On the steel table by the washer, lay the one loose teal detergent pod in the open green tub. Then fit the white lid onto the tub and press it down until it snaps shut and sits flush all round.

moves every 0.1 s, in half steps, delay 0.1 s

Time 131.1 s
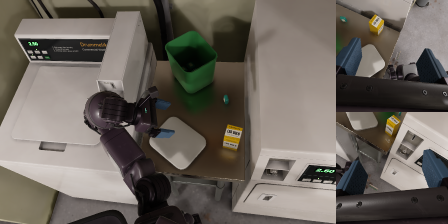C561 R559704259477546586583464542094e588752172 L478692345580560509513497401094e398732375

hold
R497494499 L497496499e488494492
R495482498e490476487 L495484498e465480476
R492468497501500497500e482458479 L492470497501500497500e448460461
R492456497e476446475 L491458495e445444459
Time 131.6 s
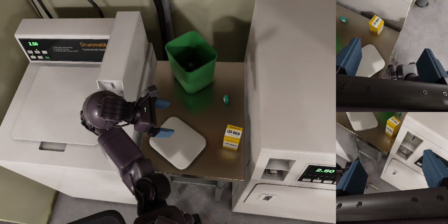C561 R559702259477546586583464542094e588750171 L477690345580560509513497401094e396730373

R497448499e476438480 L495448498e452432464
R502448499e478440484 L501446502e462430473
R504454500e479448487 L503452503e471436478
R503462501e482456488 L503462501e472446482
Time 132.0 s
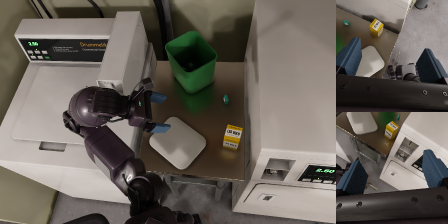C561 R558692258477546586583463542094e583738167 L476680344580559509513498401094e386717365

R503462501e483458490 L502462499e476446484
R503462501e483456492 L503460501e478444484
R503460501e485454491 L503458501e480442485
R503460501e488454492 L503458501e480442485
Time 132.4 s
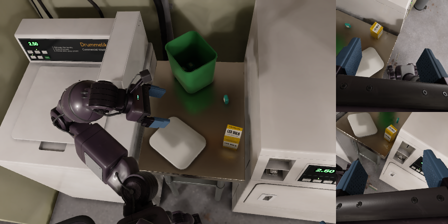C561 R558682259477546586583463542094e579729165 L476671345580559509513498401094e381705362

R503458501e490450491 L505456502e482438484
R503458503e492450491 L503456503e483438481
R505458502499500503500e492450492 L503456501e485440480
R504458500e495452493 L503456501500500500500e485440480
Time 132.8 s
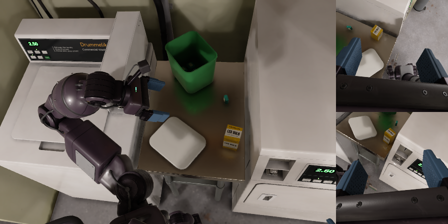C561 R559674259477546586583463542094e577719163 L477662345580559509513498401094e377693359

R502460499e496452491 L503460501e485440476
R502466499e497458488 L503466501e481446471
R500478500e498470490 L500478500e484460472
Re499484494 L500490500e489478479
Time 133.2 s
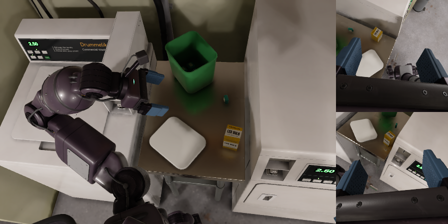C561 R559666259476546586583464542094e576709161 L478654345580559509513498401094e374681354

Le495492489
hold
hold
hold
L503504503500502500476e506504508
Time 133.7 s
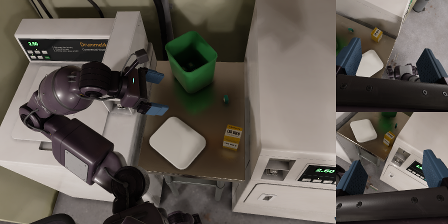C561 R559666259476546586583464542094e576707160 L478654345580559509513498401094e372678351

L510514509498504501500e510510518
L523528518498508501500
L534542527500514500500
L543558534500518500500
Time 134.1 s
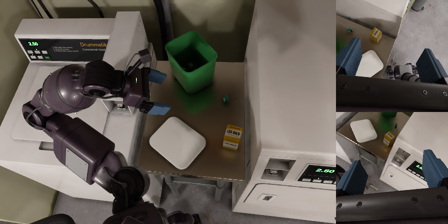C561 R559665259476546586583464542094e576707161 L479655346580560507511497401094e373680353

L551570541499522498500
L558578547497526499500
L560582548497526499500
L561582550499526498500
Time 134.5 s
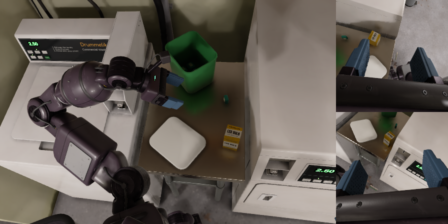C561 R559665259477546586583464542094e576707160 L490670355580559492494496400070e376682357

L560582548499526498500
L558582549500526500500
L559582551500526500500e551500547
L559582551499524498500e555498546
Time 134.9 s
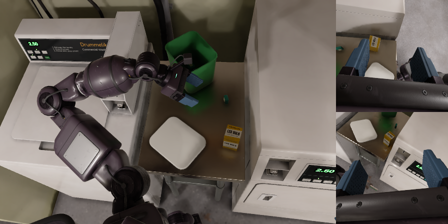C561 R559665259477546586583464542094e576707160 L502687364578558476474495403070e383682365

L558582549499520498500e559496544
L553584551500514500500
L551584552502508499500
L546588556504500498500
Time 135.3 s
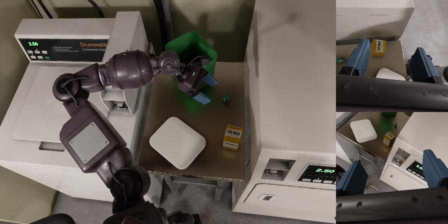C561 R559665259477546586583464542094e576707160 L514704375574557464460494408070e395681374

L545590557504492498500
L543590558504488500500
L543590558504486500500
L541590559504486500500
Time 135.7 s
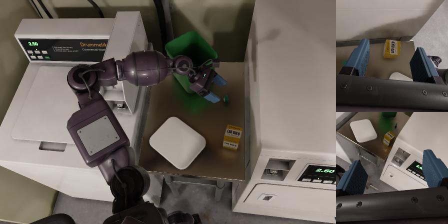C561 R559665259477546586583464542094e576707160 L524723386575558467463496407070e407679380

L539590559504484498500
L535592559504480498500
L527594558503476501500
L519596557503472501500
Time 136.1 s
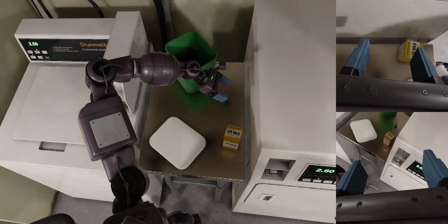C561 R559665259477546586583464542094e576707160 L532741398578558477473499404070e420679385

L512596558501468502500
L506588554501468502500
L503578547501470502500
L501570541501472502500
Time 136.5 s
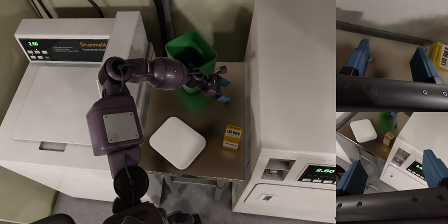C561 R559665259477546586583464542094e576707160 L535759409580559492491499400070e431684389

L500566539501474502500
L501562537501476502500
L500562535499476503500
L500560535499476503500
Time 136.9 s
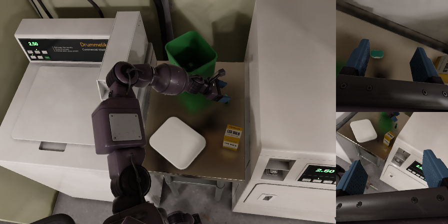C561 R559665259477546586583464542094e576707160 L535775418579561509512500401070e434694391

L500554530501480502500
L499538522500486500500
L499520513500492500500
hold
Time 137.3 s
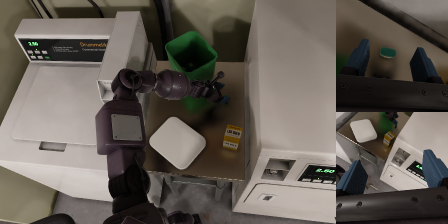C561 R559665259476546586583464542094e576707160 L535786424576562520525500403070e434706392

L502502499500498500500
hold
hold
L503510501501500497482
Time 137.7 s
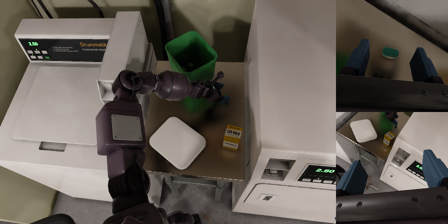C561 R559665259476546586583464542094e576707161 L535787425576562521527500404070e434707392

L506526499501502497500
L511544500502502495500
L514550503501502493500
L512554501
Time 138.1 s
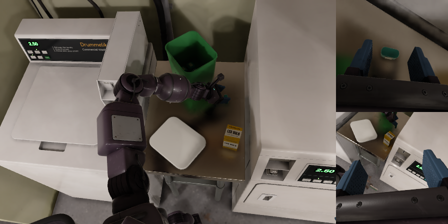C561 R559665259476546586583464542094e576707160 L536792425577560521526500404054e434714392

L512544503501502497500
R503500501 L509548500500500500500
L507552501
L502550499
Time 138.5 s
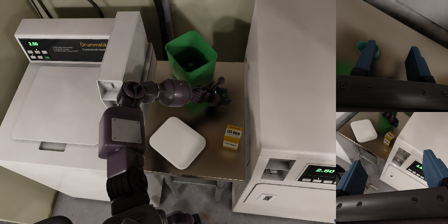C561 R559665258477545586583464542094e576707160 L539796426580556522526502403052e435723391

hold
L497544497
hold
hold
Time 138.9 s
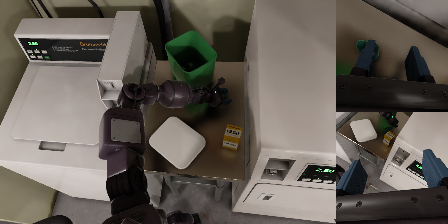C561 R559665258477546586583464542094e576707160 L540798426580555523526503403052e435726391

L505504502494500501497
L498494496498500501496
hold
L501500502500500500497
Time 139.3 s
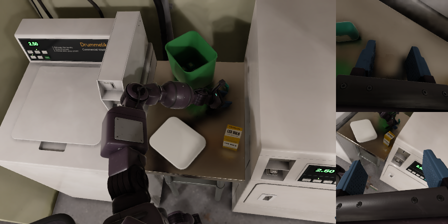C561 R559665259476546586583464542094e576707161 L539803425579557521526500403048e437726391

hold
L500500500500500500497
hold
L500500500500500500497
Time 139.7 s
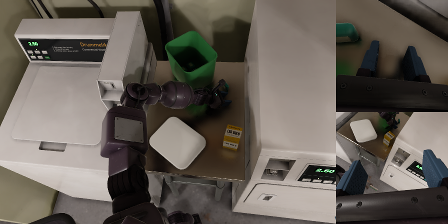C561 R559665259476546586583464542094e576707161 L539803426579558521526500403042e437726391

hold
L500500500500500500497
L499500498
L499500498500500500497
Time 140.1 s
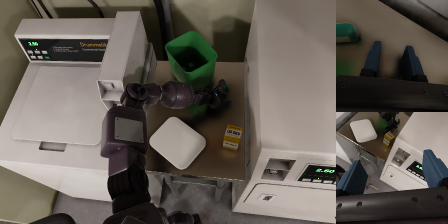C561 R559665259476546586583464542094e576707161 L539803426579558521526500403036e437726391

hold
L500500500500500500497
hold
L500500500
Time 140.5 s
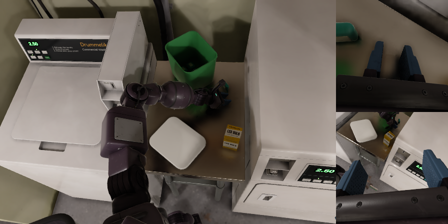C561 R559665259476546586583464542094e576707161 L539803426579558521526500403030e436726391

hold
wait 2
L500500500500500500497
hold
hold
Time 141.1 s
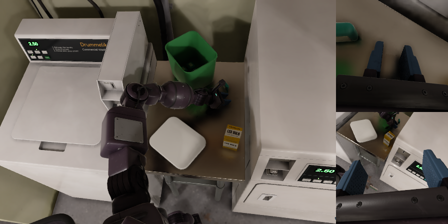C561 R559665259476546586583464542094e576707161 L539803426579558521526500403029e437726391

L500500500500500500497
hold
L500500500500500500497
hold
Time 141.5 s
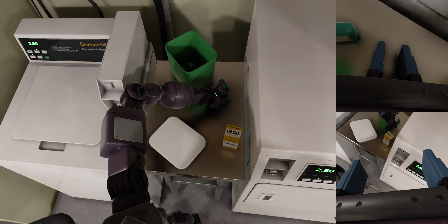C561 R559665259476546586583464542094e576707161 L539803426579558521526500403024e437726391

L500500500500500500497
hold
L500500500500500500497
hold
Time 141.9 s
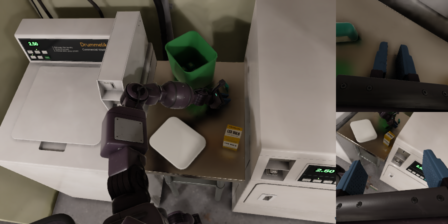C561 R559665259476546586583464542094e576707161 L539803426579558521526500403015e437726391

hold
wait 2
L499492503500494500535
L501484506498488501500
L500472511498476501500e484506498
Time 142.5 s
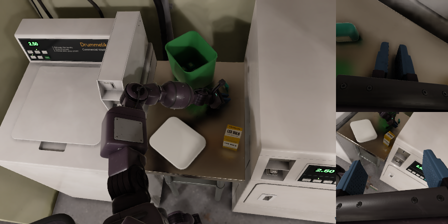C561 R559665259476546586583464542094e576707161 L539802426578558523529500404015e436726391

L501462513498468501500
L499462513498462501500
L502462519500460500500
L504478520499460503500
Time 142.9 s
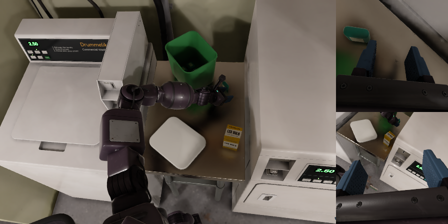C561 R559665259476546586583464542094e576707161 L540794429571558540550499413050e433727390

L505488522499462503500
L508494518498462501500
L506498519500460500500
L506498519500460500500
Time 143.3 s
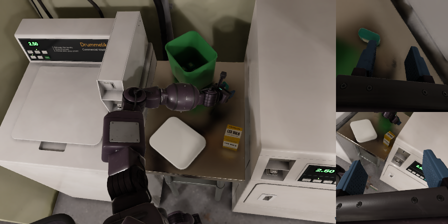C561 R559665259476546586583464542094e576707161 L541792433557559557572498430050e435732389

L504498520499460503500
L504496520499460503500
L505498517498462501500
L504498518500462500500
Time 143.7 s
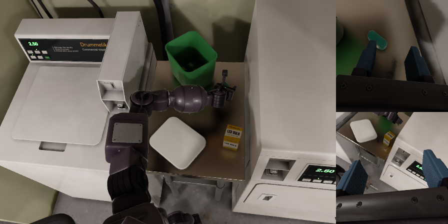C561 R559665259477546586583464542094e576707161 L542791437538560570589499454050e442738388

L500500520501460502500
L495504518499460503500
L492504517498462501500
L490504517498462501500
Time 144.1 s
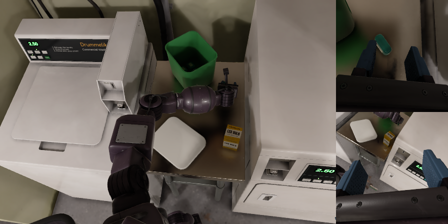C561 R559665259477546586583464542094e576707161 L541791441516561577598499480050e451742386

L490506517499460503500
L492506517501460502500
L491506515501464502500
L491504510500472500500
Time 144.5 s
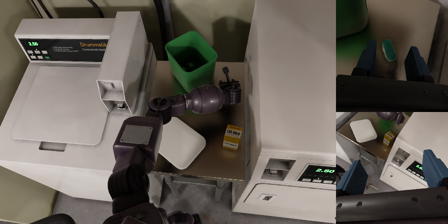C561 R559665259477546586583464542094e576707161 L539792445494561579600500508050e460745383

L496502506500482500500
L499502503
L500500500500498500500
L498500501
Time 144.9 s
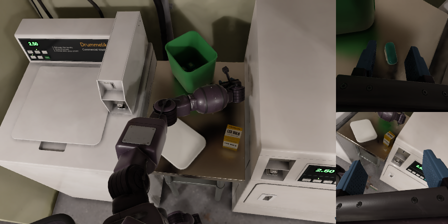C561 R559665259477546586583464542094e576707161 L539793446485561577598500519050e466746381

hold
hold
hold
L501512506500496500500
L499524513500492500500
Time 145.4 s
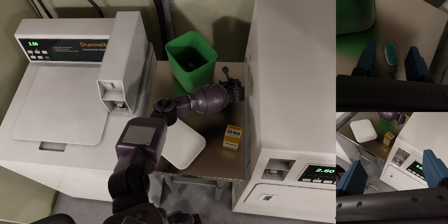C561 R559665259476546586583464542094e576707161 L539793446485562577598500519050e466746381

L500536515500492500500
L498540516
L497534514500498500500
L498524510
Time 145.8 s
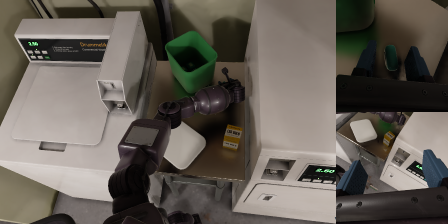C561 R559665259476546586583464542094e576707161 L538799449481562577597500524050e471748379

L500512504
L500506500
hold
hold
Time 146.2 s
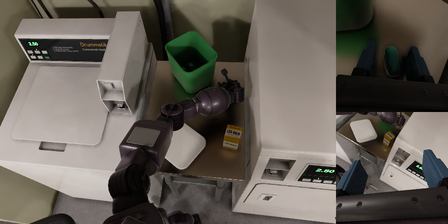C561 R559665259476546586583464542094e576707161 L538803451481562576597500524050e473749378

L500500500500500500497
L500500500500500500496
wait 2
L498500501500500500497
hold
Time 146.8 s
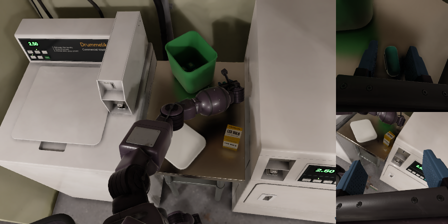C561 R559665259476546586583464542094e576707161 L538803451481562576597500524046e473750378

L500500500500500500497
hold
L502500499500500500497
L500500500
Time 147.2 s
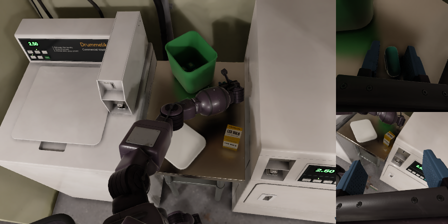C561 R559665259476546586583464542094e576707161 L538803451481562577597500524040e473750378

L500500500500500500497
hold
L500500500500500500497
hold
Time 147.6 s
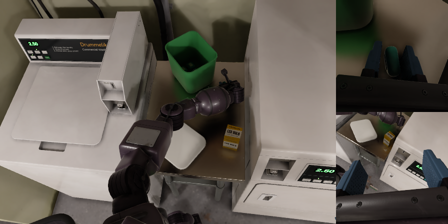C561 R559665259476546586583464542094e576707161 L538803451481562576597500524034e473750378

L500500500500500500497
hold
L500500500500500500497
hold
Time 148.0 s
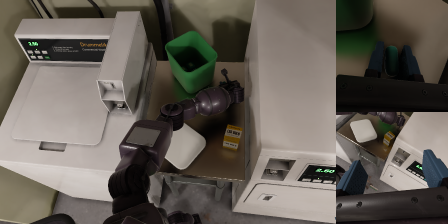C561 R559665259476546586583464542094e576707161 L538803451481562576597500524028e473750378

L500500500500500500497
hold
L500500500500500500497
hold
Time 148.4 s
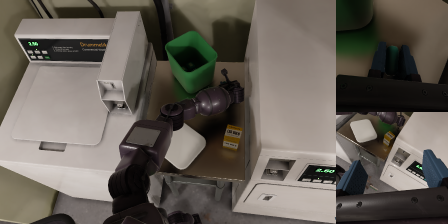C561 R559665259476546586583464542094e576707161 L538803451481562576597500524022e473750378

L500500500500500500497
hold
L500500500500500500497
hold
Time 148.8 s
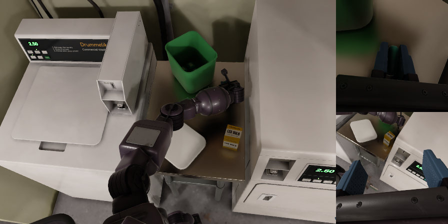C561 R559665259476546586583464542094e576707161 L538803451481562576597500524016e473750378

hold
hold
L500490500
L501476497496502500500
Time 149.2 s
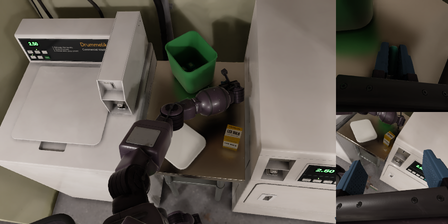C561 R559665259476546586583464542094e576707161 L538803451481562576597500524015e473750378

L502452495491504500500
L503432492488506499500
L503410492487508499500
L504398489482510499500
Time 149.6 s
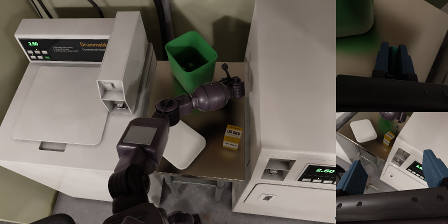C561 R559665259476546586583464542094e576707161 L538792449484566573598501521015e469746381

L506390489482510499500
L504390489482510499500
L499394492480508498500
L490398498480510498500
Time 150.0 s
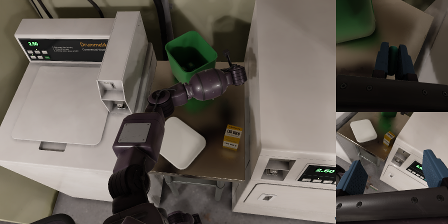C561 R559665259476546586583464542094e576707161 L539769447489575565599502513015e463735386

L473408508480510500500
L453420518480510500500
L435436531480510498500
L422454541480512498500
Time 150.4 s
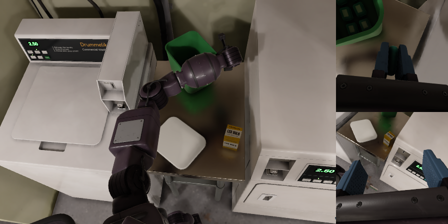C561 R559665259476546586583464542094e576707161 L532751449494584554600503506015e457725390

L412474547478512499500
L407486547475512498500
L405498548475512498500
L406506550477514497500
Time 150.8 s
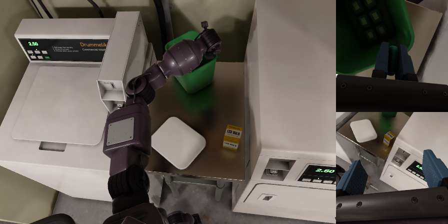C561 R559665259476546586583464542094e576707161 L514746458499592540600502496015e445718392

L415510546480512498500
R500500500 L429508538482510499500
L451504523487506501500
L471502513492504501500
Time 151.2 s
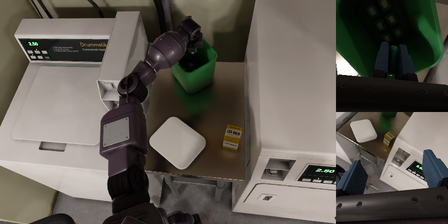C561 R559665259476546586583464542094e576707161 L498747467503597526599500488015e438715392

L487502506
hold
hold
hold
hold
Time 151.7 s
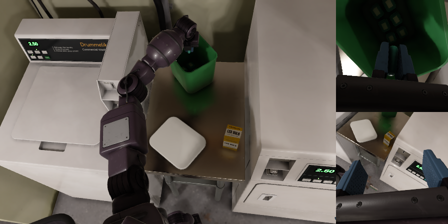C561 R559665259476546586583464542094e576707161 L495748468503597524599500487015e438715392

hold
L497522503496504500500
L493548505492510501500
L488582507486518502500
L482602510482524504500
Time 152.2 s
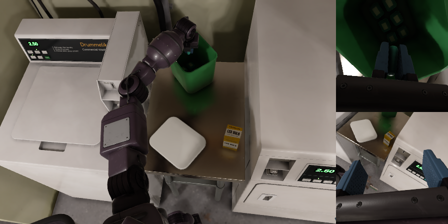C561 R559665259476546586583464542094e576707161 L495750469503598522599500485015e439717392

L484612507483522505500
L489606505488516503500
L495594502495508502500
L496580502
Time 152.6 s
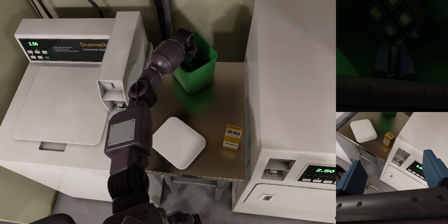C561 R559665259477546586583464542094e576707161 L492774470503600509595500469015e447725391

L499556498
L499534498500500500500
L498514501
L500504500
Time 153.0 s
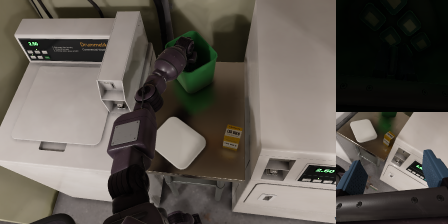C561 R559665259477546586583464542094e576707161 L491786470503600508595500468015e452731389

hold
hold
L500500500500500500512
hold
hold
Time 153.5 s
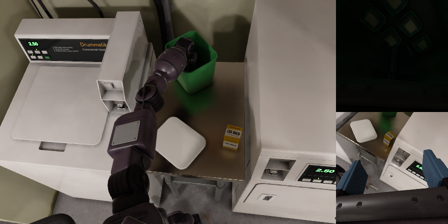C561 R559665259476546586583464542094e576707161 L491787470503600508595500468015e452731389

hold
hold
hold
hold
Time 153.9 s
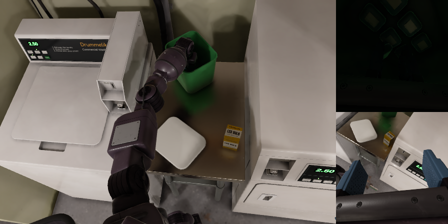C561 R559665259476546586583464542094e576707161 L491787470503600508595500468027e452731389

hold
hold
hold
hold
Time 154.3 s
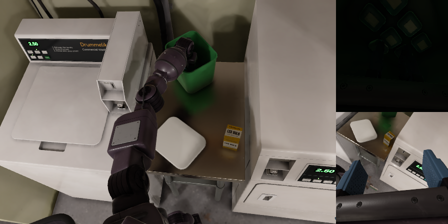C561 R559665259476546586583464542094e576707161 L491787470503600508595500468027e452731389

hold
L500488500500500500540
L500474500500500500540
L498448501500500500540
L498426501500500500540
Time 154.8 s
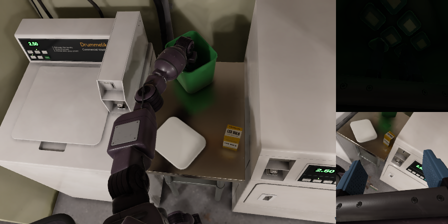C561 R559665259476546586583464542094e576707161 L491785470503600508595500468029e451730390

L499404498502500499540
L499394492502500499536
L493396479505500498500
L489406465509500496500
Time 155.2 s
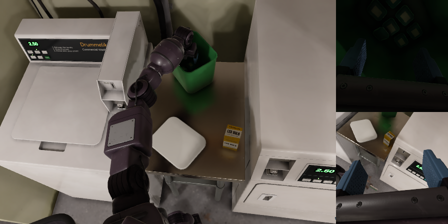C561 R559665259476546586583464542094e576707161 L491767470503600509595500468087e444723391

L486430454513500494500e397452495
L485454445513500494500e399446489
L486472443513500494500e409448485
L488482442511500495500e423468483
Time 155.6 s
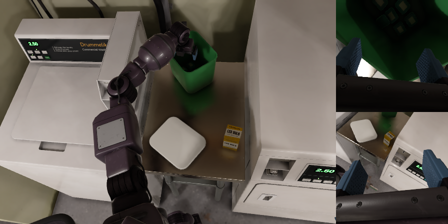C561 R559665259476546586583464542094e576707161 L488751461506598518595500468094e425713391

L488494442509500496500e434494483
Re500500500 L486498443509500496500e439518481
L484502437511500495500e435542476
L477502418515500495500e428550470
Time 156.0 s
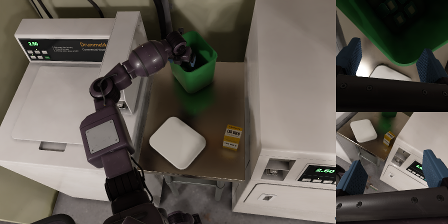C561 R559665259476546586583464542094e576707161 L486749450508597525595500468094e411710387

L473504403519500494500e420550463
L472508396521500493500e422550457
L474518400521500493500
L478536409521502493500
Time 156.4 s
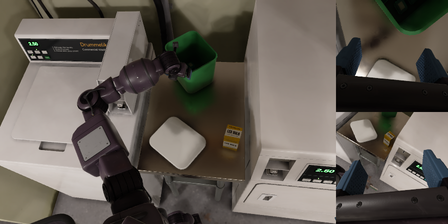C561 R559665259476546586583464542094e576707161 L481749430513591538595500468094e395720380

L480558419523502492500
L483576427525500491500
L483586431525500493500
L485590435525500493500e460562448
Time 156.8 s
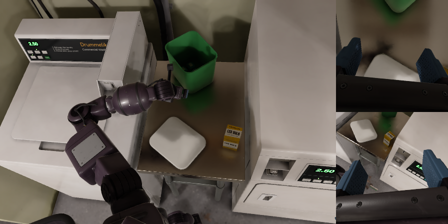C561 R559665259476546586583464542094e576707160 L477760412519583553595500467094e383730370

L484590437526502491500e468566442
L484592439526502491500e469572435
L485586441526502491500
L488578447523500492500
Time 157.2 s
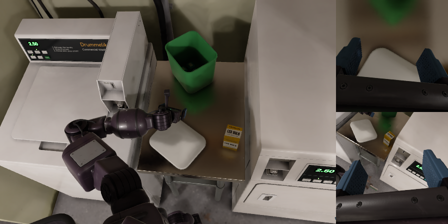C561 R559665259476546586583464542094e576707161 L474776401523572566594500467094e376743359

L490564456519500494500
L494544472514500496500
L495524485508500499500
L498510495
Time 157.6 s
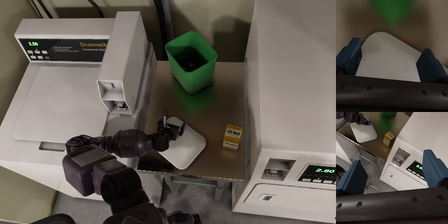C561 R559665259476546586583464542094e576707160 L471791390527559576594500467094e373755347

hold
hold
hold
L492518492495492502500
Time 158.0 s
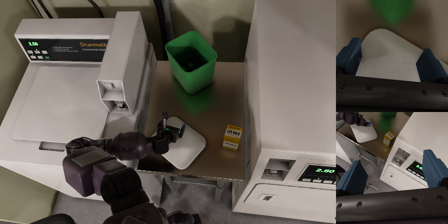C561 R559665259476546586583464542094e576707160 L471792389527558577594500467094e372756346

L485536487490484502500
L486542489492486501500
L495536493
L506524484498510501500
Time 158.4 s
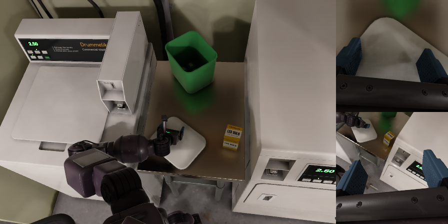C561 R559665259476546586583464542094e576707160 L469799387520561576597500475094e373759343

L515516469498524501500e488488499
L520518461499534503500e484478503
L522518460499538503500e484472509
L523518457497540503500e487468515
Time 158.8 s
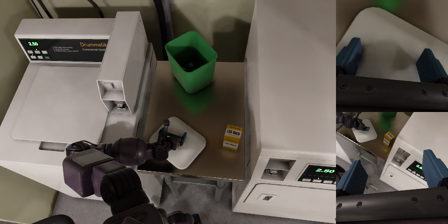C561 R559665259476546586583464542094e576707160 L473799381534560572591499458094e372758343

L522518455497540503500
L522518451497542503500
L521516449497540503500
L517516460497530503500
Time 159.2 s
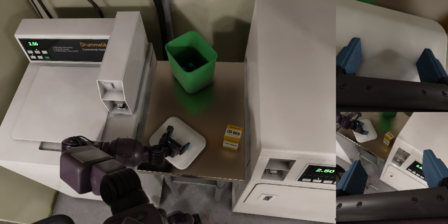C561 R559665259477546586583464542094e576707160 L478799371553560560575499434094e369751346

L510512474497520503500
L506494489
L501478497499504503500
L503474501
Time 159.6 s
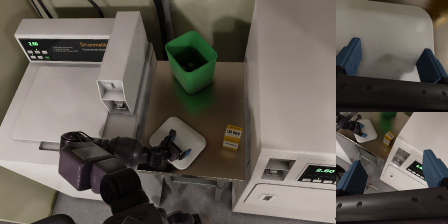C561 R559665259476546586583464542094e576707160 L479798366559562552567499425094e369746349

hold
hold
hold
L527498512500496500460
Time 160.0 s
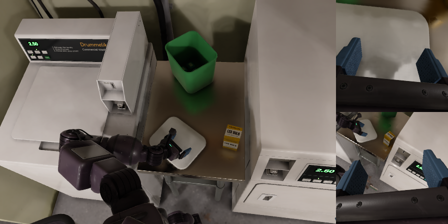C561 R559665259476546586583464542094e576707160 L480796366559562552566500425094e369744351

L556496524500494500460e550542530
L582494534500490500460e577560541
L593494538500488500500e593564542
L597496538500488500460e600562539
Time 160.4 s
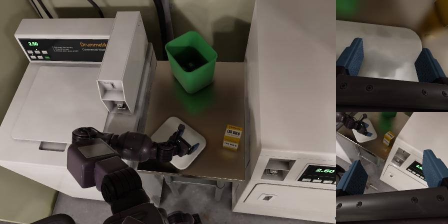C561 R559665259476546586583464542094e576707160 L492795371556561555570500429081e378751356

L592502536500488500460e598558529
L583510531500488500470e591552519
L573516527500490500500e579544511
L545526518e548532501
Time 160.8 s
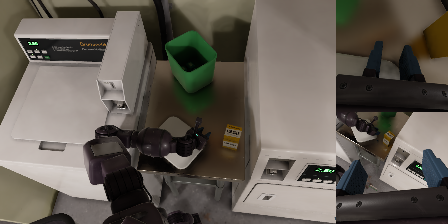C561 R559665259477546586583464542094e576707160 L510796378551561560576500435030e398763363

L515534504e518522490
L495528483500502500500e494512485
L489512465500506500500e485506487
L488502448500512500500e482502488
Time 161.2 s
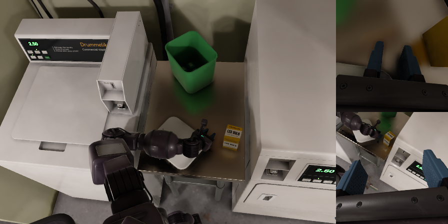C561 R559665259477546586583464542094e576707160 L514801379551562561577500436030e404768362

L490502437500518500500e480500489
L489502430500520500500
L487502431498520501500
L483502431498520501500
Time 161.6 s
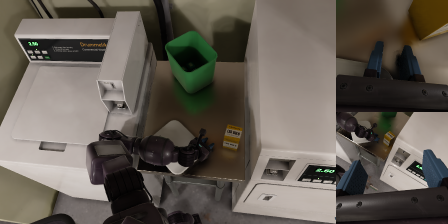C561 R559665259476546586583464542094e576707161 L511801365558561554568500427030e401769359

L481502432499520498500
L477502433499520498500
L474502435500520500500
L472502436500518500500e469492485
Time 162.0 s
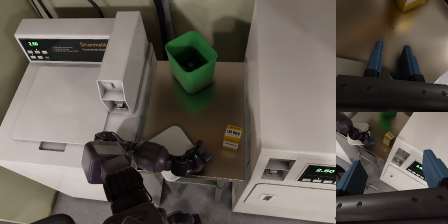C561 R559665259476546586583464542094e576707161 L508801352564561546558500419030e396767357

L471502438498518501500e469492483
L472502447498516501500
L476502460500514500500
L486502478
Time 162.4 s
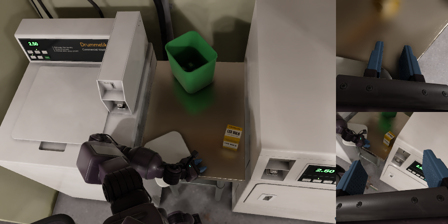C561 R559665259476546586583464542094e576707161 L501801339570562537547500412030e389765355

hold
hold
hold
Le506496508
Le512486523
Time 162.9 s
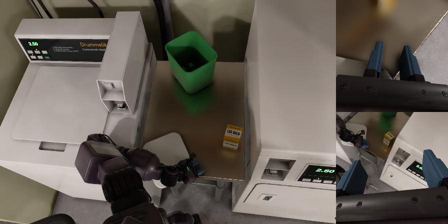C561 R559665259476546586583464542094e576707161 L500801337571561535545500411030e388764354

Le519480533
L503500501e517480534
L507492506502500495500e506490515
L507482512505500487500e488498492
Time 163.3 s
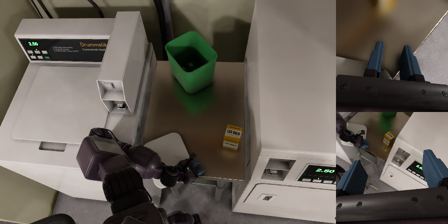C561 R559665259476546586583464542094e576707160 L500801337571561535545500411030e391761359

L493474518509498481500e463494475
L475470524509494476500
L445476524507490475500
L421482524504486479500
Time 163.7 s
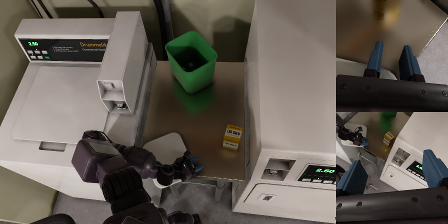C561 R559665259476546586583464542094e576707160 L497796341577549540547498412030e384759356

L411488521503484481500
L419488516503482481500
L451492504504476485500
L485494491507468486500
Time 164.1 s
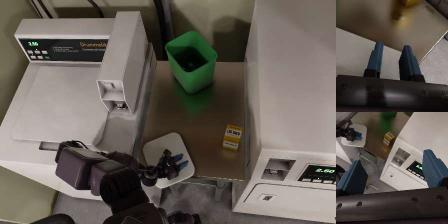C561 R559665259476546586583464542094e576707160 L481793345578537550556493418030e365750341

L510494483507464486500
L515494478508462488500
L516494478508464488500
L516496478508464488500
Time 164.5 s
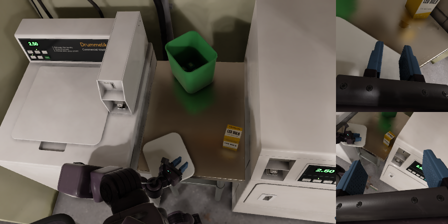C561 R559665259476546586583464542094e576707161 L482792342565528571575491434030e365764321

L516496478508464488500
L516494476510464487500
L514494477509464485500
L514494477507464486500
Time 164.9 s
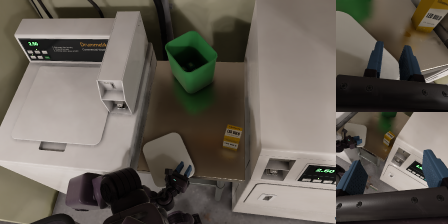C561 R559665259476546586583464542094e576707161 L485791337547517587588486455030e375778302

L516494476508462488500
L516494476508462488500
L514494477508464488500
L511496476507464486500
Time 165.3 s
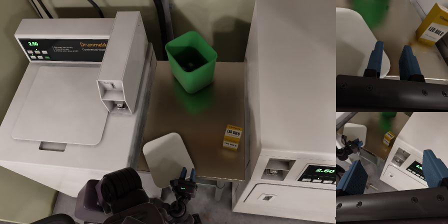C561 R559665259476546586583464542094e576707161 L488789332523509597596479479030e389788286

L507496475506466484500
L501496473506470480500
L487496475506478473500
L477498477505484467500e500498491
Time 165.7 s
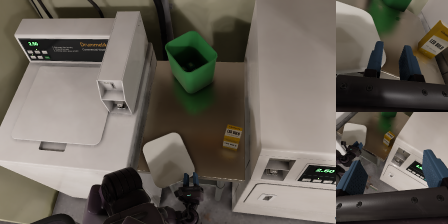C561 R559665259476546586583464542094e576707161 L488789327501503600594467500030e401792275

L469500479506486465500
L468500477506486465500
L470500476506486465500
L470500476506486463500
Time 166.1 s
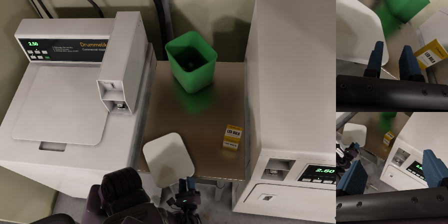C561 R559665259476546586583464542094e576707160 L482788322491500600583444507030e400791273

L470500476507486462500e490496502
L471500478508486464500e492504526
L476504484506488465500e494502516
L481510491506490463500e498498496
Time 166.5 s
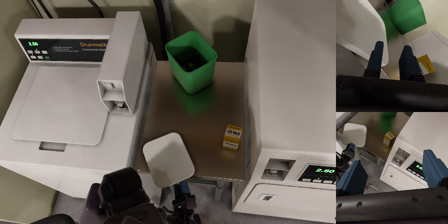C561 R559665259476546586583464542094e576707160 L476789317482498598564424511030e398790274

L488516497507490462500e504496479
L495520502510490463500e508498474
L497522508508492464500e512500482
L497524508507492462500e510504498
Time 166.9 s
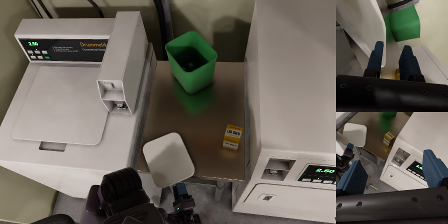C561 R559665259476546586583464542094e576707160 L474792317475499597540409509030e399790271

L496528506510492463500
L496532506510490463500e514506498
L496542506509490466500e516504493
L496548506510488467500
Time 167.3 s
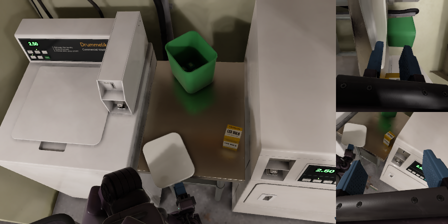C561 R559665259476546586583464542094e576707161 L473798319469500595514401504030e401791271

L495538509507492477500
L495522513503496488500
hold
hold
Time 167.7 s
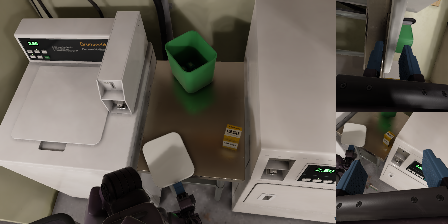C561 R559665259476546586583464542094e576707160 L472805321464500593500400500030e403792271

L500500500500500500500
hold
L501500502
L499498507e499498494
L497498512499502498500e498496490
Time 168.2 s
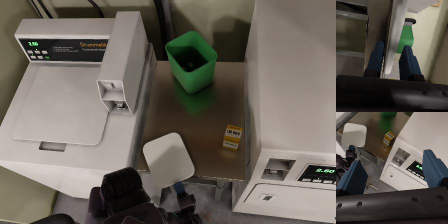C561 R559665259476546586583464542094e576707160 L472805321464500593500400500030e403792272

L496498515501502497500e496496495
L496496517501502497500
hold
hold
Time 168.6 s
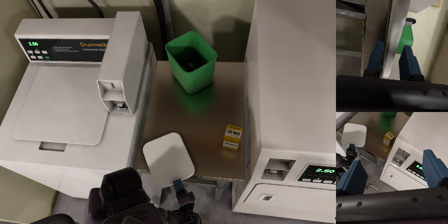C561 R559665259476546586583464542094e576707160 L472804324465500594499400500030e402791271

hold
L500500500500500500481
hold
hold
hold
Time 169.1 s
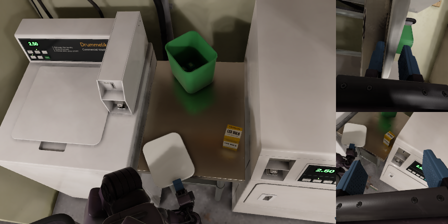C561 R559665259476546586583464542094e576707160 L471804324465500594499400500020e402791271

hold
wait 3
L503494501
L504486505
L512472512
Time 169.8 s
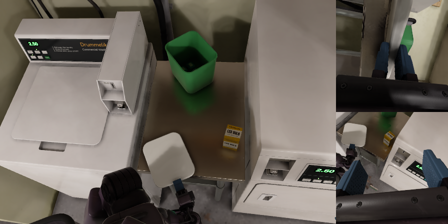C561 R559665259476546586583464542094e576707160 L472804324465501594499400500015e402791271

L522458521500502500500
L537444534e532512499
L547436547502504499500e544518505
L555430557503506501500e555526522
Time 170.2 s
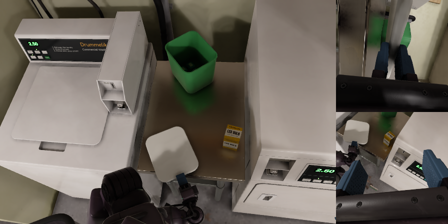C561 R559665259476546586583464542094e576707160 L477794330466501594498400501015e406793271

L559430561501506502500e562530536
L563430564500506500500
L563430564502506499500
L562430562502506499500
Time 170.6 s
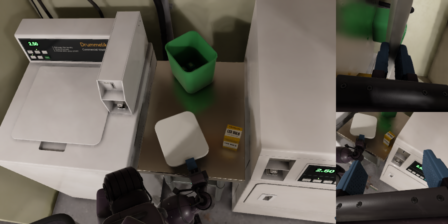C561 R559665259477546586583464542094e576707161 L489780343470501595498400500015e419799277

L561428561501506502500
L557424556500506500500
L552418549e588506551
L544410540e591502550
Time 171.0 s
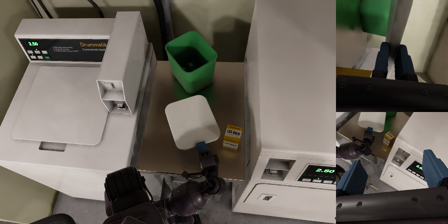C561 R559665259477546586583464542094e576707161 L501764355473501596498400500015e437802286

L539402533503498501500e596496545
L534398529e601488541
L534394527e603480542
L533394525500498500500e604474544
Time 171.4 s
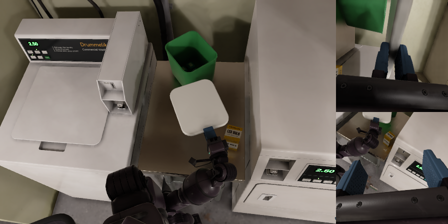C561 R559665259477546586583464542094e576707161 L509744362472500596499400500015e457802296

L531396526502496499500
L530400528503496501500
L527408532501496502500
L519430544500496500500
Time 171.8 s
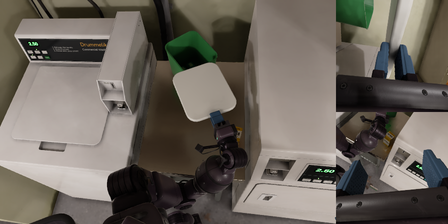C561 R559665259477546586583464542094e576707160 L514726366470500595499400500015e478795305

L511458561502496499500
L502492580503494501500
L493514595500492500500e490494557
L489530601500492500500e479498557
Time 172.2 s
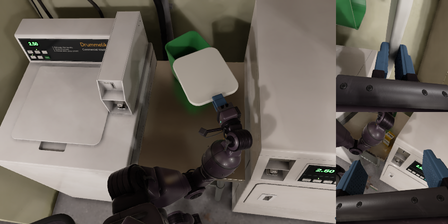C561 R559665259477546586583464542094e576707160 L517717381466500594499400499015e489788315

L488536603500492500500e476500554
L487540604500492500500
L487538604500492500500
L487538604500492500500
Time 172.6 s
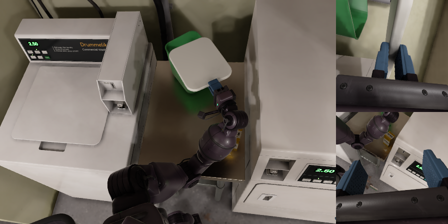C561 R559665259477546586583464542094e576707160 L515723402460500592499400500015e485788326

L488540603500492500500
L488540601500492500500
L488540597500494500500
L489544585500494500500
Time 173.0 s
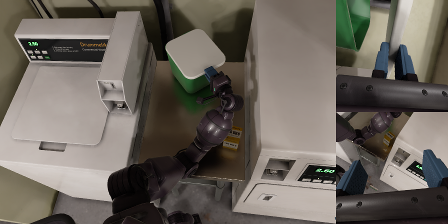C561 R559665259477546586583464542094e576707160 L513730421455500589499400500015e482785336

L493548573500496500500
L496554556500496500500
L498556545
L500552535500498500500
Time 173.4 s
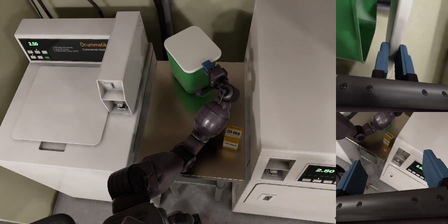C561 R559665259477546586583464542094e576707160 L511741438452500587499400500015e480782343

L499542529
L500528520
L499518512
hold
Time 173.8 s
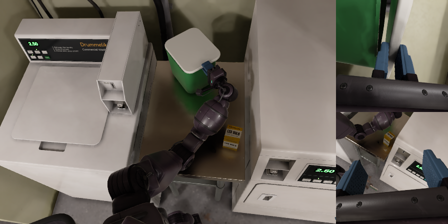C561 R559665259476546586583464542094e576707160 L511748444451500587499400500015e479782345

hold
L500500500
L500500500503498501500
L500500500
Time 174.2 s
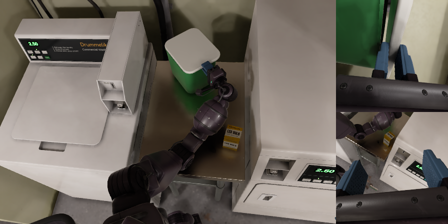C561 R559665259476546586583464542094e576707161 L511749444451500587499400500015e478782345

L500500500500500500500
hold
hold
L496504502
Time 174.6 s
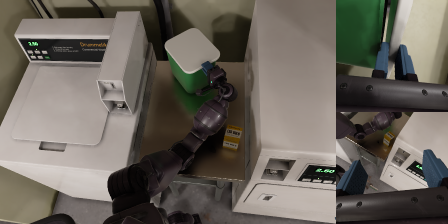C561 R559665259476546586583464542094e576707161 L511749444451500587499400499015e478782345

L495508504
L492510508
L492508508502500499500
L494506507
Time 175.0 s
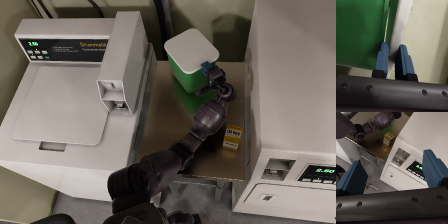C561 R559665259476546586583464542094e576707161 L510751445451500587499400499015e478782345

L496504506
hold
hold
hold
L501500497
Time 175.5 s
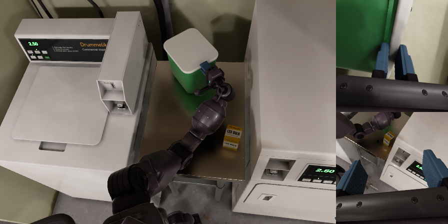C561 R559665259476546586583464542094e576707161 L509751446451500587499400499015e477782345

hold
L500500496
hold
hold
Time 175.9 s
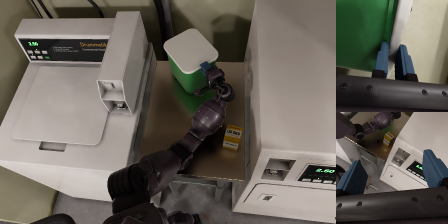C561 R559665259476546586583464542094e576707161 L509751445451500587498400499015e477782345

hold
L500500500500500500511
hold
hold
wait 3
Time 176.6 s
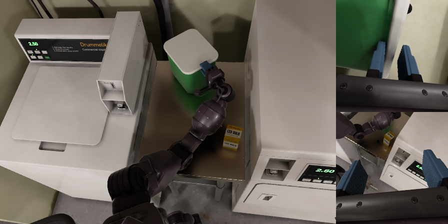C561 R559665259476546586583464542094e576707161 L509751445451500587498400499026e477782345

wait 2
L503500492495500498500
L508500483489500494500
L513500479485500491500
L510500483485500491500
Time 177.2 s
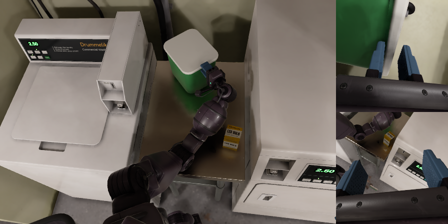C561 R559665259476546586583464542094e576707160 L510752443451506587496400504026e478782344

L507500491
hold
hold
L500490500493502499474
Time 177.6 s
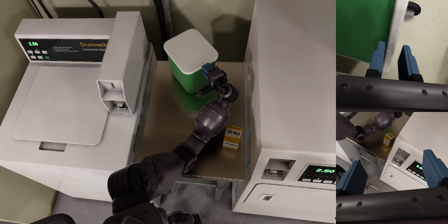C561 R559665259476546586583464542094e576707161 L511752441451512587493401509026e481782342

L500476500487506495500
L502460504478510490500
L501454508471516489500
L494464520469520489500
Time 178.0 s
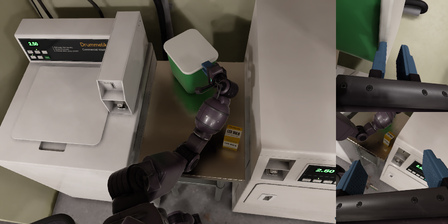C561 R559665259476546586583464542094e576707161 L511746442457524587489403521013e484780342

L484482533469522489500
L478494545469524489500
L477496547470526491500
L476498545470526491500
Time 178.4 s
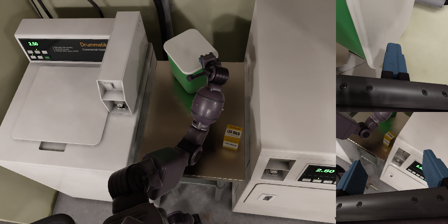C561 R559665259476546586583464542094e576707160 L508742449473546585488411544000e488775348

L476498545470526491500
L474502546468524492500
L473506549467520495500
L471510550466518497500
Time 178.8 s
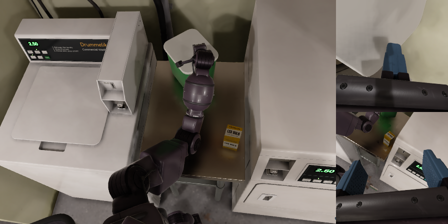C561 R559665259476546586583464542094e576707160 L503742458489562578492422562000e487767357

L471512548466518497500
L470516546466516497500
L474518540469514498500
L483526527480510498500
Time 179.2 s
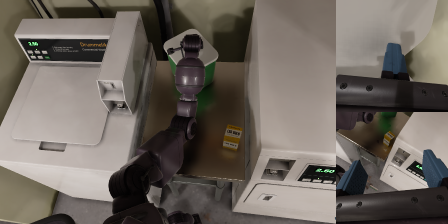C561 R559665259477546586583464542094e576707160 L497745469500581559501441581000e484756368

L492534512491506500500
L496538502
L500534500
L500548500
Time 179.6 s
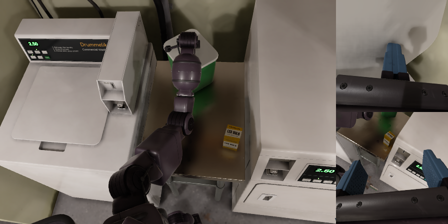C561 R559665258476546586583464542094e576707161 L495749471503584554504446584000e481753372

L500560500
L500566500
L501568502
L501560502
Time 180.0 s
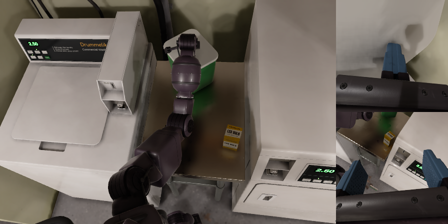C561 R559665258476545586583464542094e576707160 L495749471503582557503443582000e481754371

L501546502
L501520502
L501492502
L501476502e510476509
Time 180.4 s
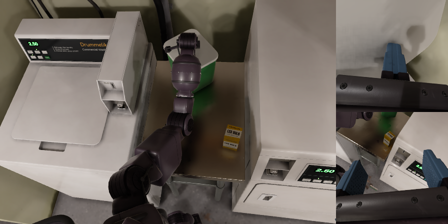C561 R559665259477546586583464542094e576707160 L495749471503584554504446584000e481754372

L501466502
L501476497
hold
hold
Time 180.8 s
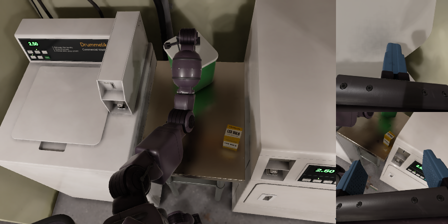C561 R559665259476546586583464542094e576707161 L495745471502585553504447585000e482750373

hold
L499508498
L499516498
L500530500
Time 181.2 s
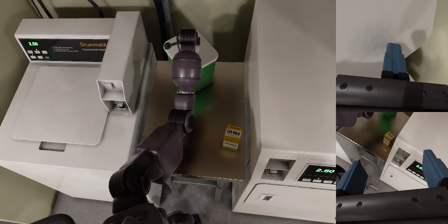C561 R559665259476546586583464542094e576707160 L495746471502585553504447585000e482750373

L501536502
L500538500
L500538500
L500552500
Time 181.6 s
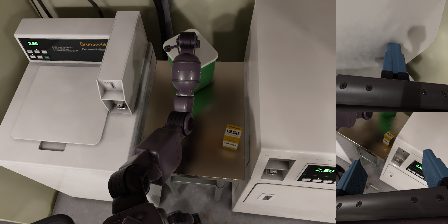C561 R559665258476546586583464542094e576707160 L495749471503584555504445584000e481753372

L500564500494500501500
L500570500
L500574500
L501576502
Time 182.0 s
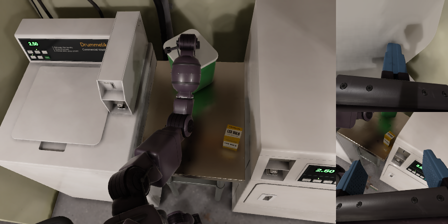C561 R559665258477545586583464542094e576707160 L495749471503582558503442582000e481754371

hold
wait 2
L501562502486500502528
L501546502
L503518501
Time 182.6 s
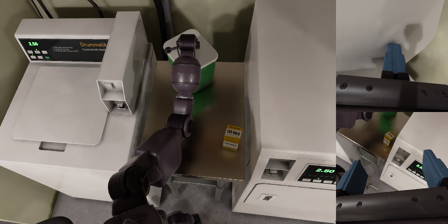C561 R559665258477545586583464542094e576707160 L495749471503582558503442582000e481755371

L504492498492498501500e511484504
L510474487503494503500e518498492
L520468472516490502500
L526468460527486501500
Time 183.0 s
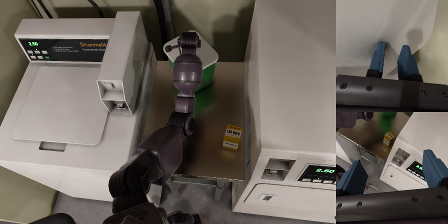C561 R559665259476546586583464542094e576707161 L496746470500582557502443582028e482753371

L528476455533484501500
L528484453534484503500
L528486453534482503500
L526490454533480505500
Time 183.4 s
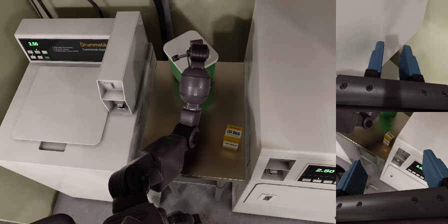C561 R559665259476546586583464542094e576707161 L502741460492567574494426567028e486763362

L526496456531478506500
L523502457530478509500
L523502457530478509500
L522504455528476510500
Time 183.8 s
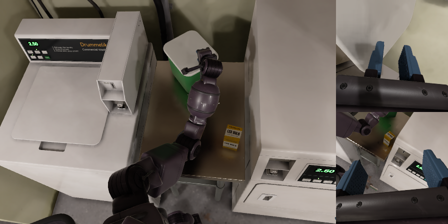C561 R559665259476546586583464542094e576707161 L506740452480551584489414550028e487772352

L522502455530476509500
L520508461530478509500
L515516469529482511500
L504526485529486511500
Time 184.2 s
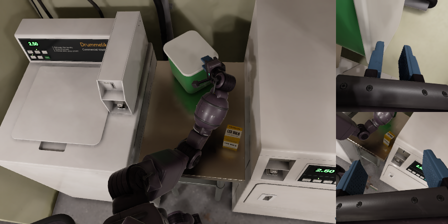C561 R559665259476546586583464542094e576707161 L511741443463531588488405529028e486777345

L497540499529490511500
L493544505527492512500
L492540508524492511500
L490528513517494508500
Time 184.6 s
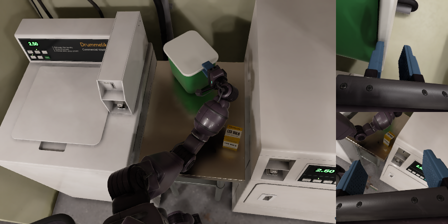C561 R559665259476546586583464542094e576707161 L511749441453507588496400505028e480782343

L490516517511496504500
L490506517
L492502512
L496500506
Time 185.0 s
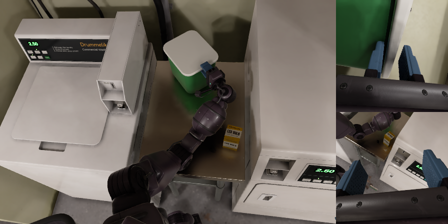C561 R559665259476546586583464542094e576707161 L509752445451499587499400498028e477783345

L499500503
hold
hold
L502500495
L505502491
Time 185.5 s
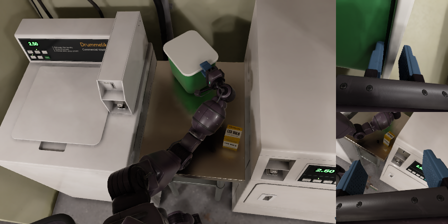C561 R559665259476546586583464542094e576707161 L509752445451499587499400499028e476783345

L505502491
hold
hold
hold
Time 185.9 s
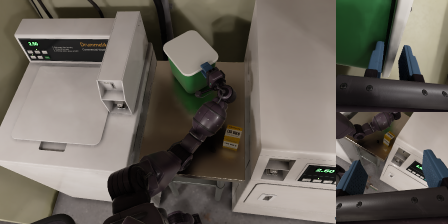C561 R559665259476546586583464542094e576707161 L510752444451500587499400499028e477783344

L500500500500500500482
hold
hold
hold
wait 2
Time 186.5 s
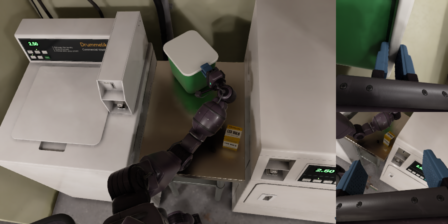C561 R559665259476546586583464542094e576707161 L510752444451500587499400499015e477783344

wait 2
L501492502
L501484506500502500500
L502484510
L501492513
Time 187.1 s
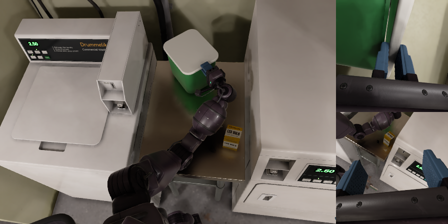C561 R559665259476546586583464542094e576707161 L510751444451500587498400499015e477782345

L501502513
L500510511
L501512506
L499508503
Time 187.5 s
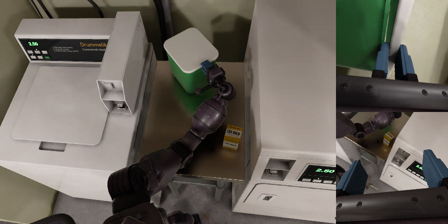C561 R559665259476546586583464542094e576707161 L510751447451500587499400499015e477781347

L499506503
hold
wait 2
L500504500
L499506498
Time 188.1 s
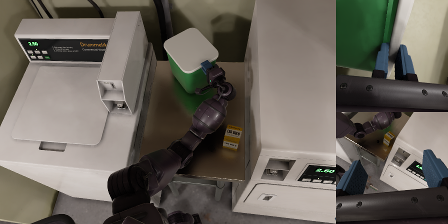C561 R559665259476546586583464542094e576707161 L510751447451499587499400499015e477781347

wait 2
L501500497
L501496497
hold
L501498497
L499502498
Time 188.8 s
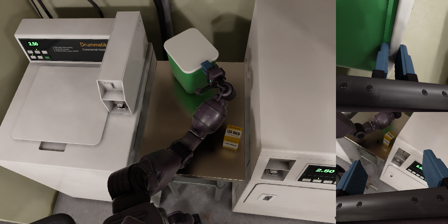C561 R559665259476546586583464542094e576707161 L510751447451500587498400499015e477781346

L499504498
L498504501
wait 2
L498502501500500500511
L498500501
hold
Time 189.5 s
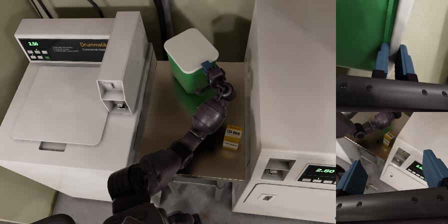C561 R559665259476546586583464542094e576707161 L510751446452500587499400499015e477782346

hold
hold
hold
hold
hold
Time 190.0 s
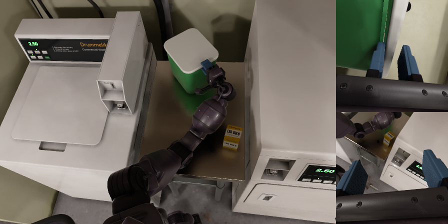C561 R559665259476546586583464542094e576707161 L510750446452499587499400498025e477781346

L501504502
L501500502
L502500499
hold
L501500497
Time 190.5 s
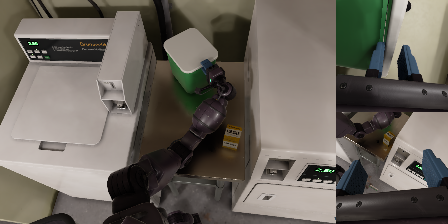C561 R559665259476546586583464542094e576707161 L510750446451499587499400499026e477781346

L501498497
L501500497
L502504499
L502506499
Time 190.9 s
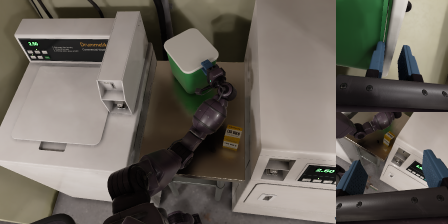C561 R559665259476546586583464542094e576707161 L510750446452500587499400499026e477782346

L502506499
hold
hold
hold
L502502495494500496500
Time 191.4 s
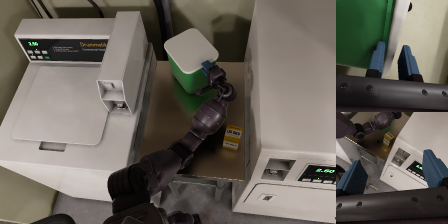C561 R559665259476546586583464542094e576707161 L511751446452500587499400499026e477782346

L507502486487500495500
L510502483483500492500
L509502485486500493500
L506500493493500494500
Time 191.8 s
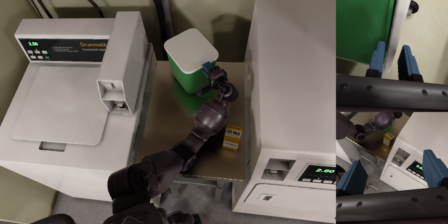C561 R559665259476546586583464542094e576707161 L512752443452509587494400507026e480782344

hold
hold
L500490500493502499474
L502476499487506495500
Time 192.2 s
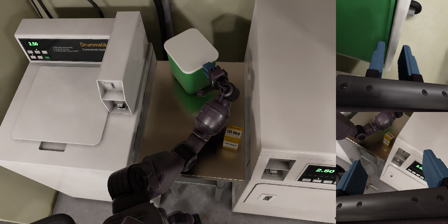C561 R559665259476546586583464542094e576707161 L512752443452512587493401510026e482781343

L501460502479510492500
L501454506471516489500
L492462521469520489500
L484480533469522489500
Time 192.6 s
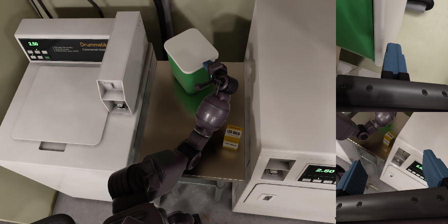C561 R559665259476546586583464542094e576707161 L512744444461530587488404527000e486778344

L477494543470524491500
L476496545470526491500
L475498543470526491500e503468536
L474498544470524491500
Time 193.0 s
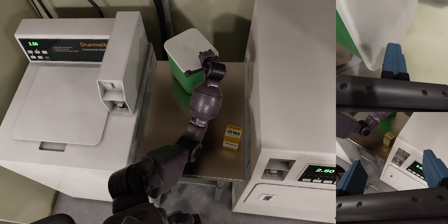C561 R559665259476546586583464542094e576707161 L508742452479550584489413549000e487773351

L472502545468522492500
L470508546467520495500
L468510547465520496500
L468512547464518498500
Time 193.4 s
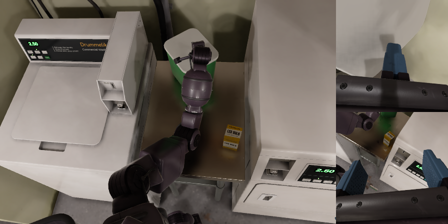C561 R559665259477546586583464542094e576707160 L502743462494569572495427569000e487764360

L469514544467516499500
L473520538471514498500
L483528525480510498500
L492534512489504500500
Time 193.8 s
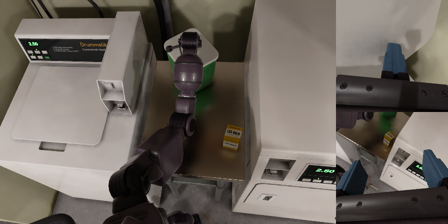C561 R559665259477546586583464542094e576707160 L496747471502583555503445583000e483753371

L497536503
L498538501
L498552501
L498564501e500524485
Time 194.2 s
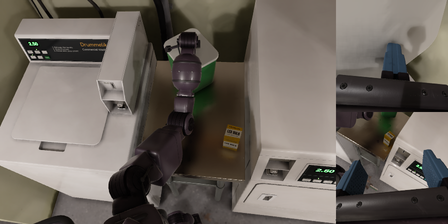C561 R559665258476545586583464542094e576707160 L495749471503583555503445583000e481753372

L498570501
L501570502
L498562501
L499550503
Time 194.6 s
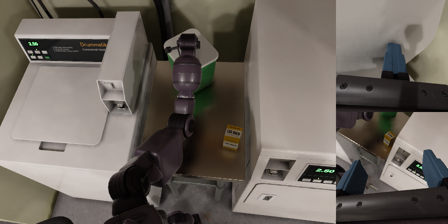C561 R559665258476545586583464542094e576707160 L495749471503582557503443582000e482754371

L499522503
L499496503
L499478503
L498468501
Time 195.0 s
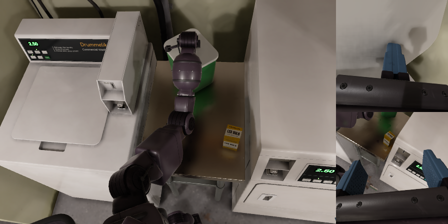C561 R559665259476546586583464542094e576707160 L495749472502585553504447585000e482752372

L501474497
hold
L501500502
hold
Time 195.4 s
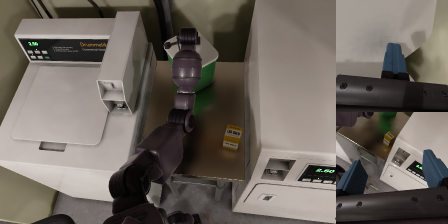C561 R559665259476546586583464542094e576707160 L495744472502585553504447585000e482749373

L499498498500500500540
L502482495500500500540
L506466493500500500540
L508448488503496501540
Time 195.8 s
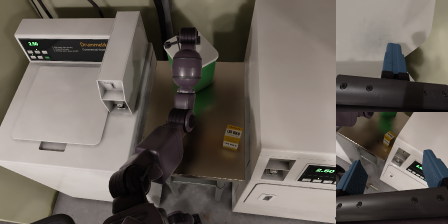C561 R559665259476546586583464542094e576707160 L495742471502585553504447585000e483749373

L509440481507490501540
L513448475512480501540e527496488
L514464472515472504540
L516478471518468505536
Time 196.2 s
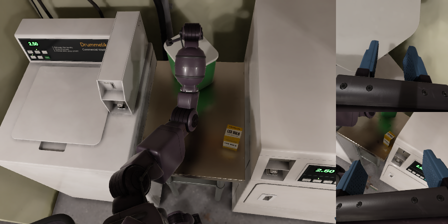C561 R559665259477546586583464542094e576707160 L497732467496582557496442582051e486746373

L512480473519468505500
L512480473518468505500
L511478471518466505500
L513480470518466505500
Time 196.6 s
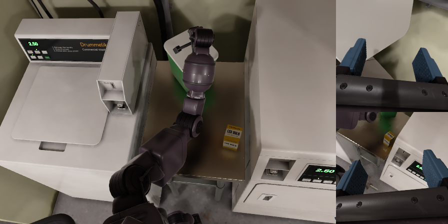C561 R559665259476546586583464542094e576707161 L500727461479573565480432571079e490750369

L512482473518470505500
L510486478512476503500
L505492487508484503500
L502496495504492500500
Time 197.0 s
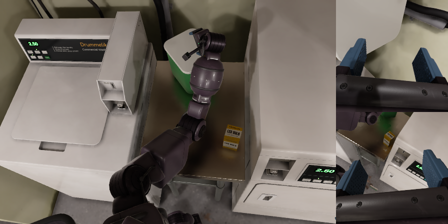C561 R559665259476546586583464542094e576707161 L502724456464565566469424558079e493751366

hold
L500500500
hold
hold
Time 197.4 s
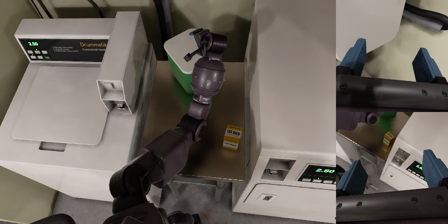C561 R559665259476546586583464542094e576707161 L503723455462564567468424556079e493752365

hold
hold
hold
hold
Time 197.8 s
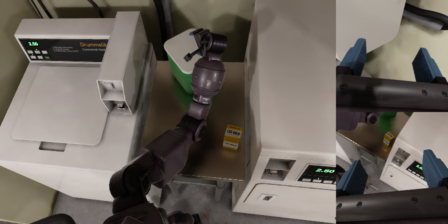C561 R559665259476546586583464542094e576707161 L503723455462564567468424556079e493752365

hold
hold
hold
hold
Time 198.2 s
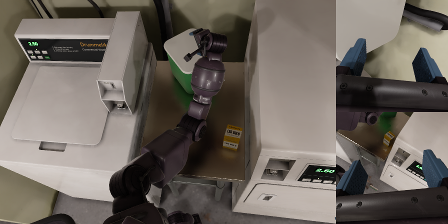C561 R559665259476546586583464542094e576707161 L503723455462564567468424556079e493752365

done
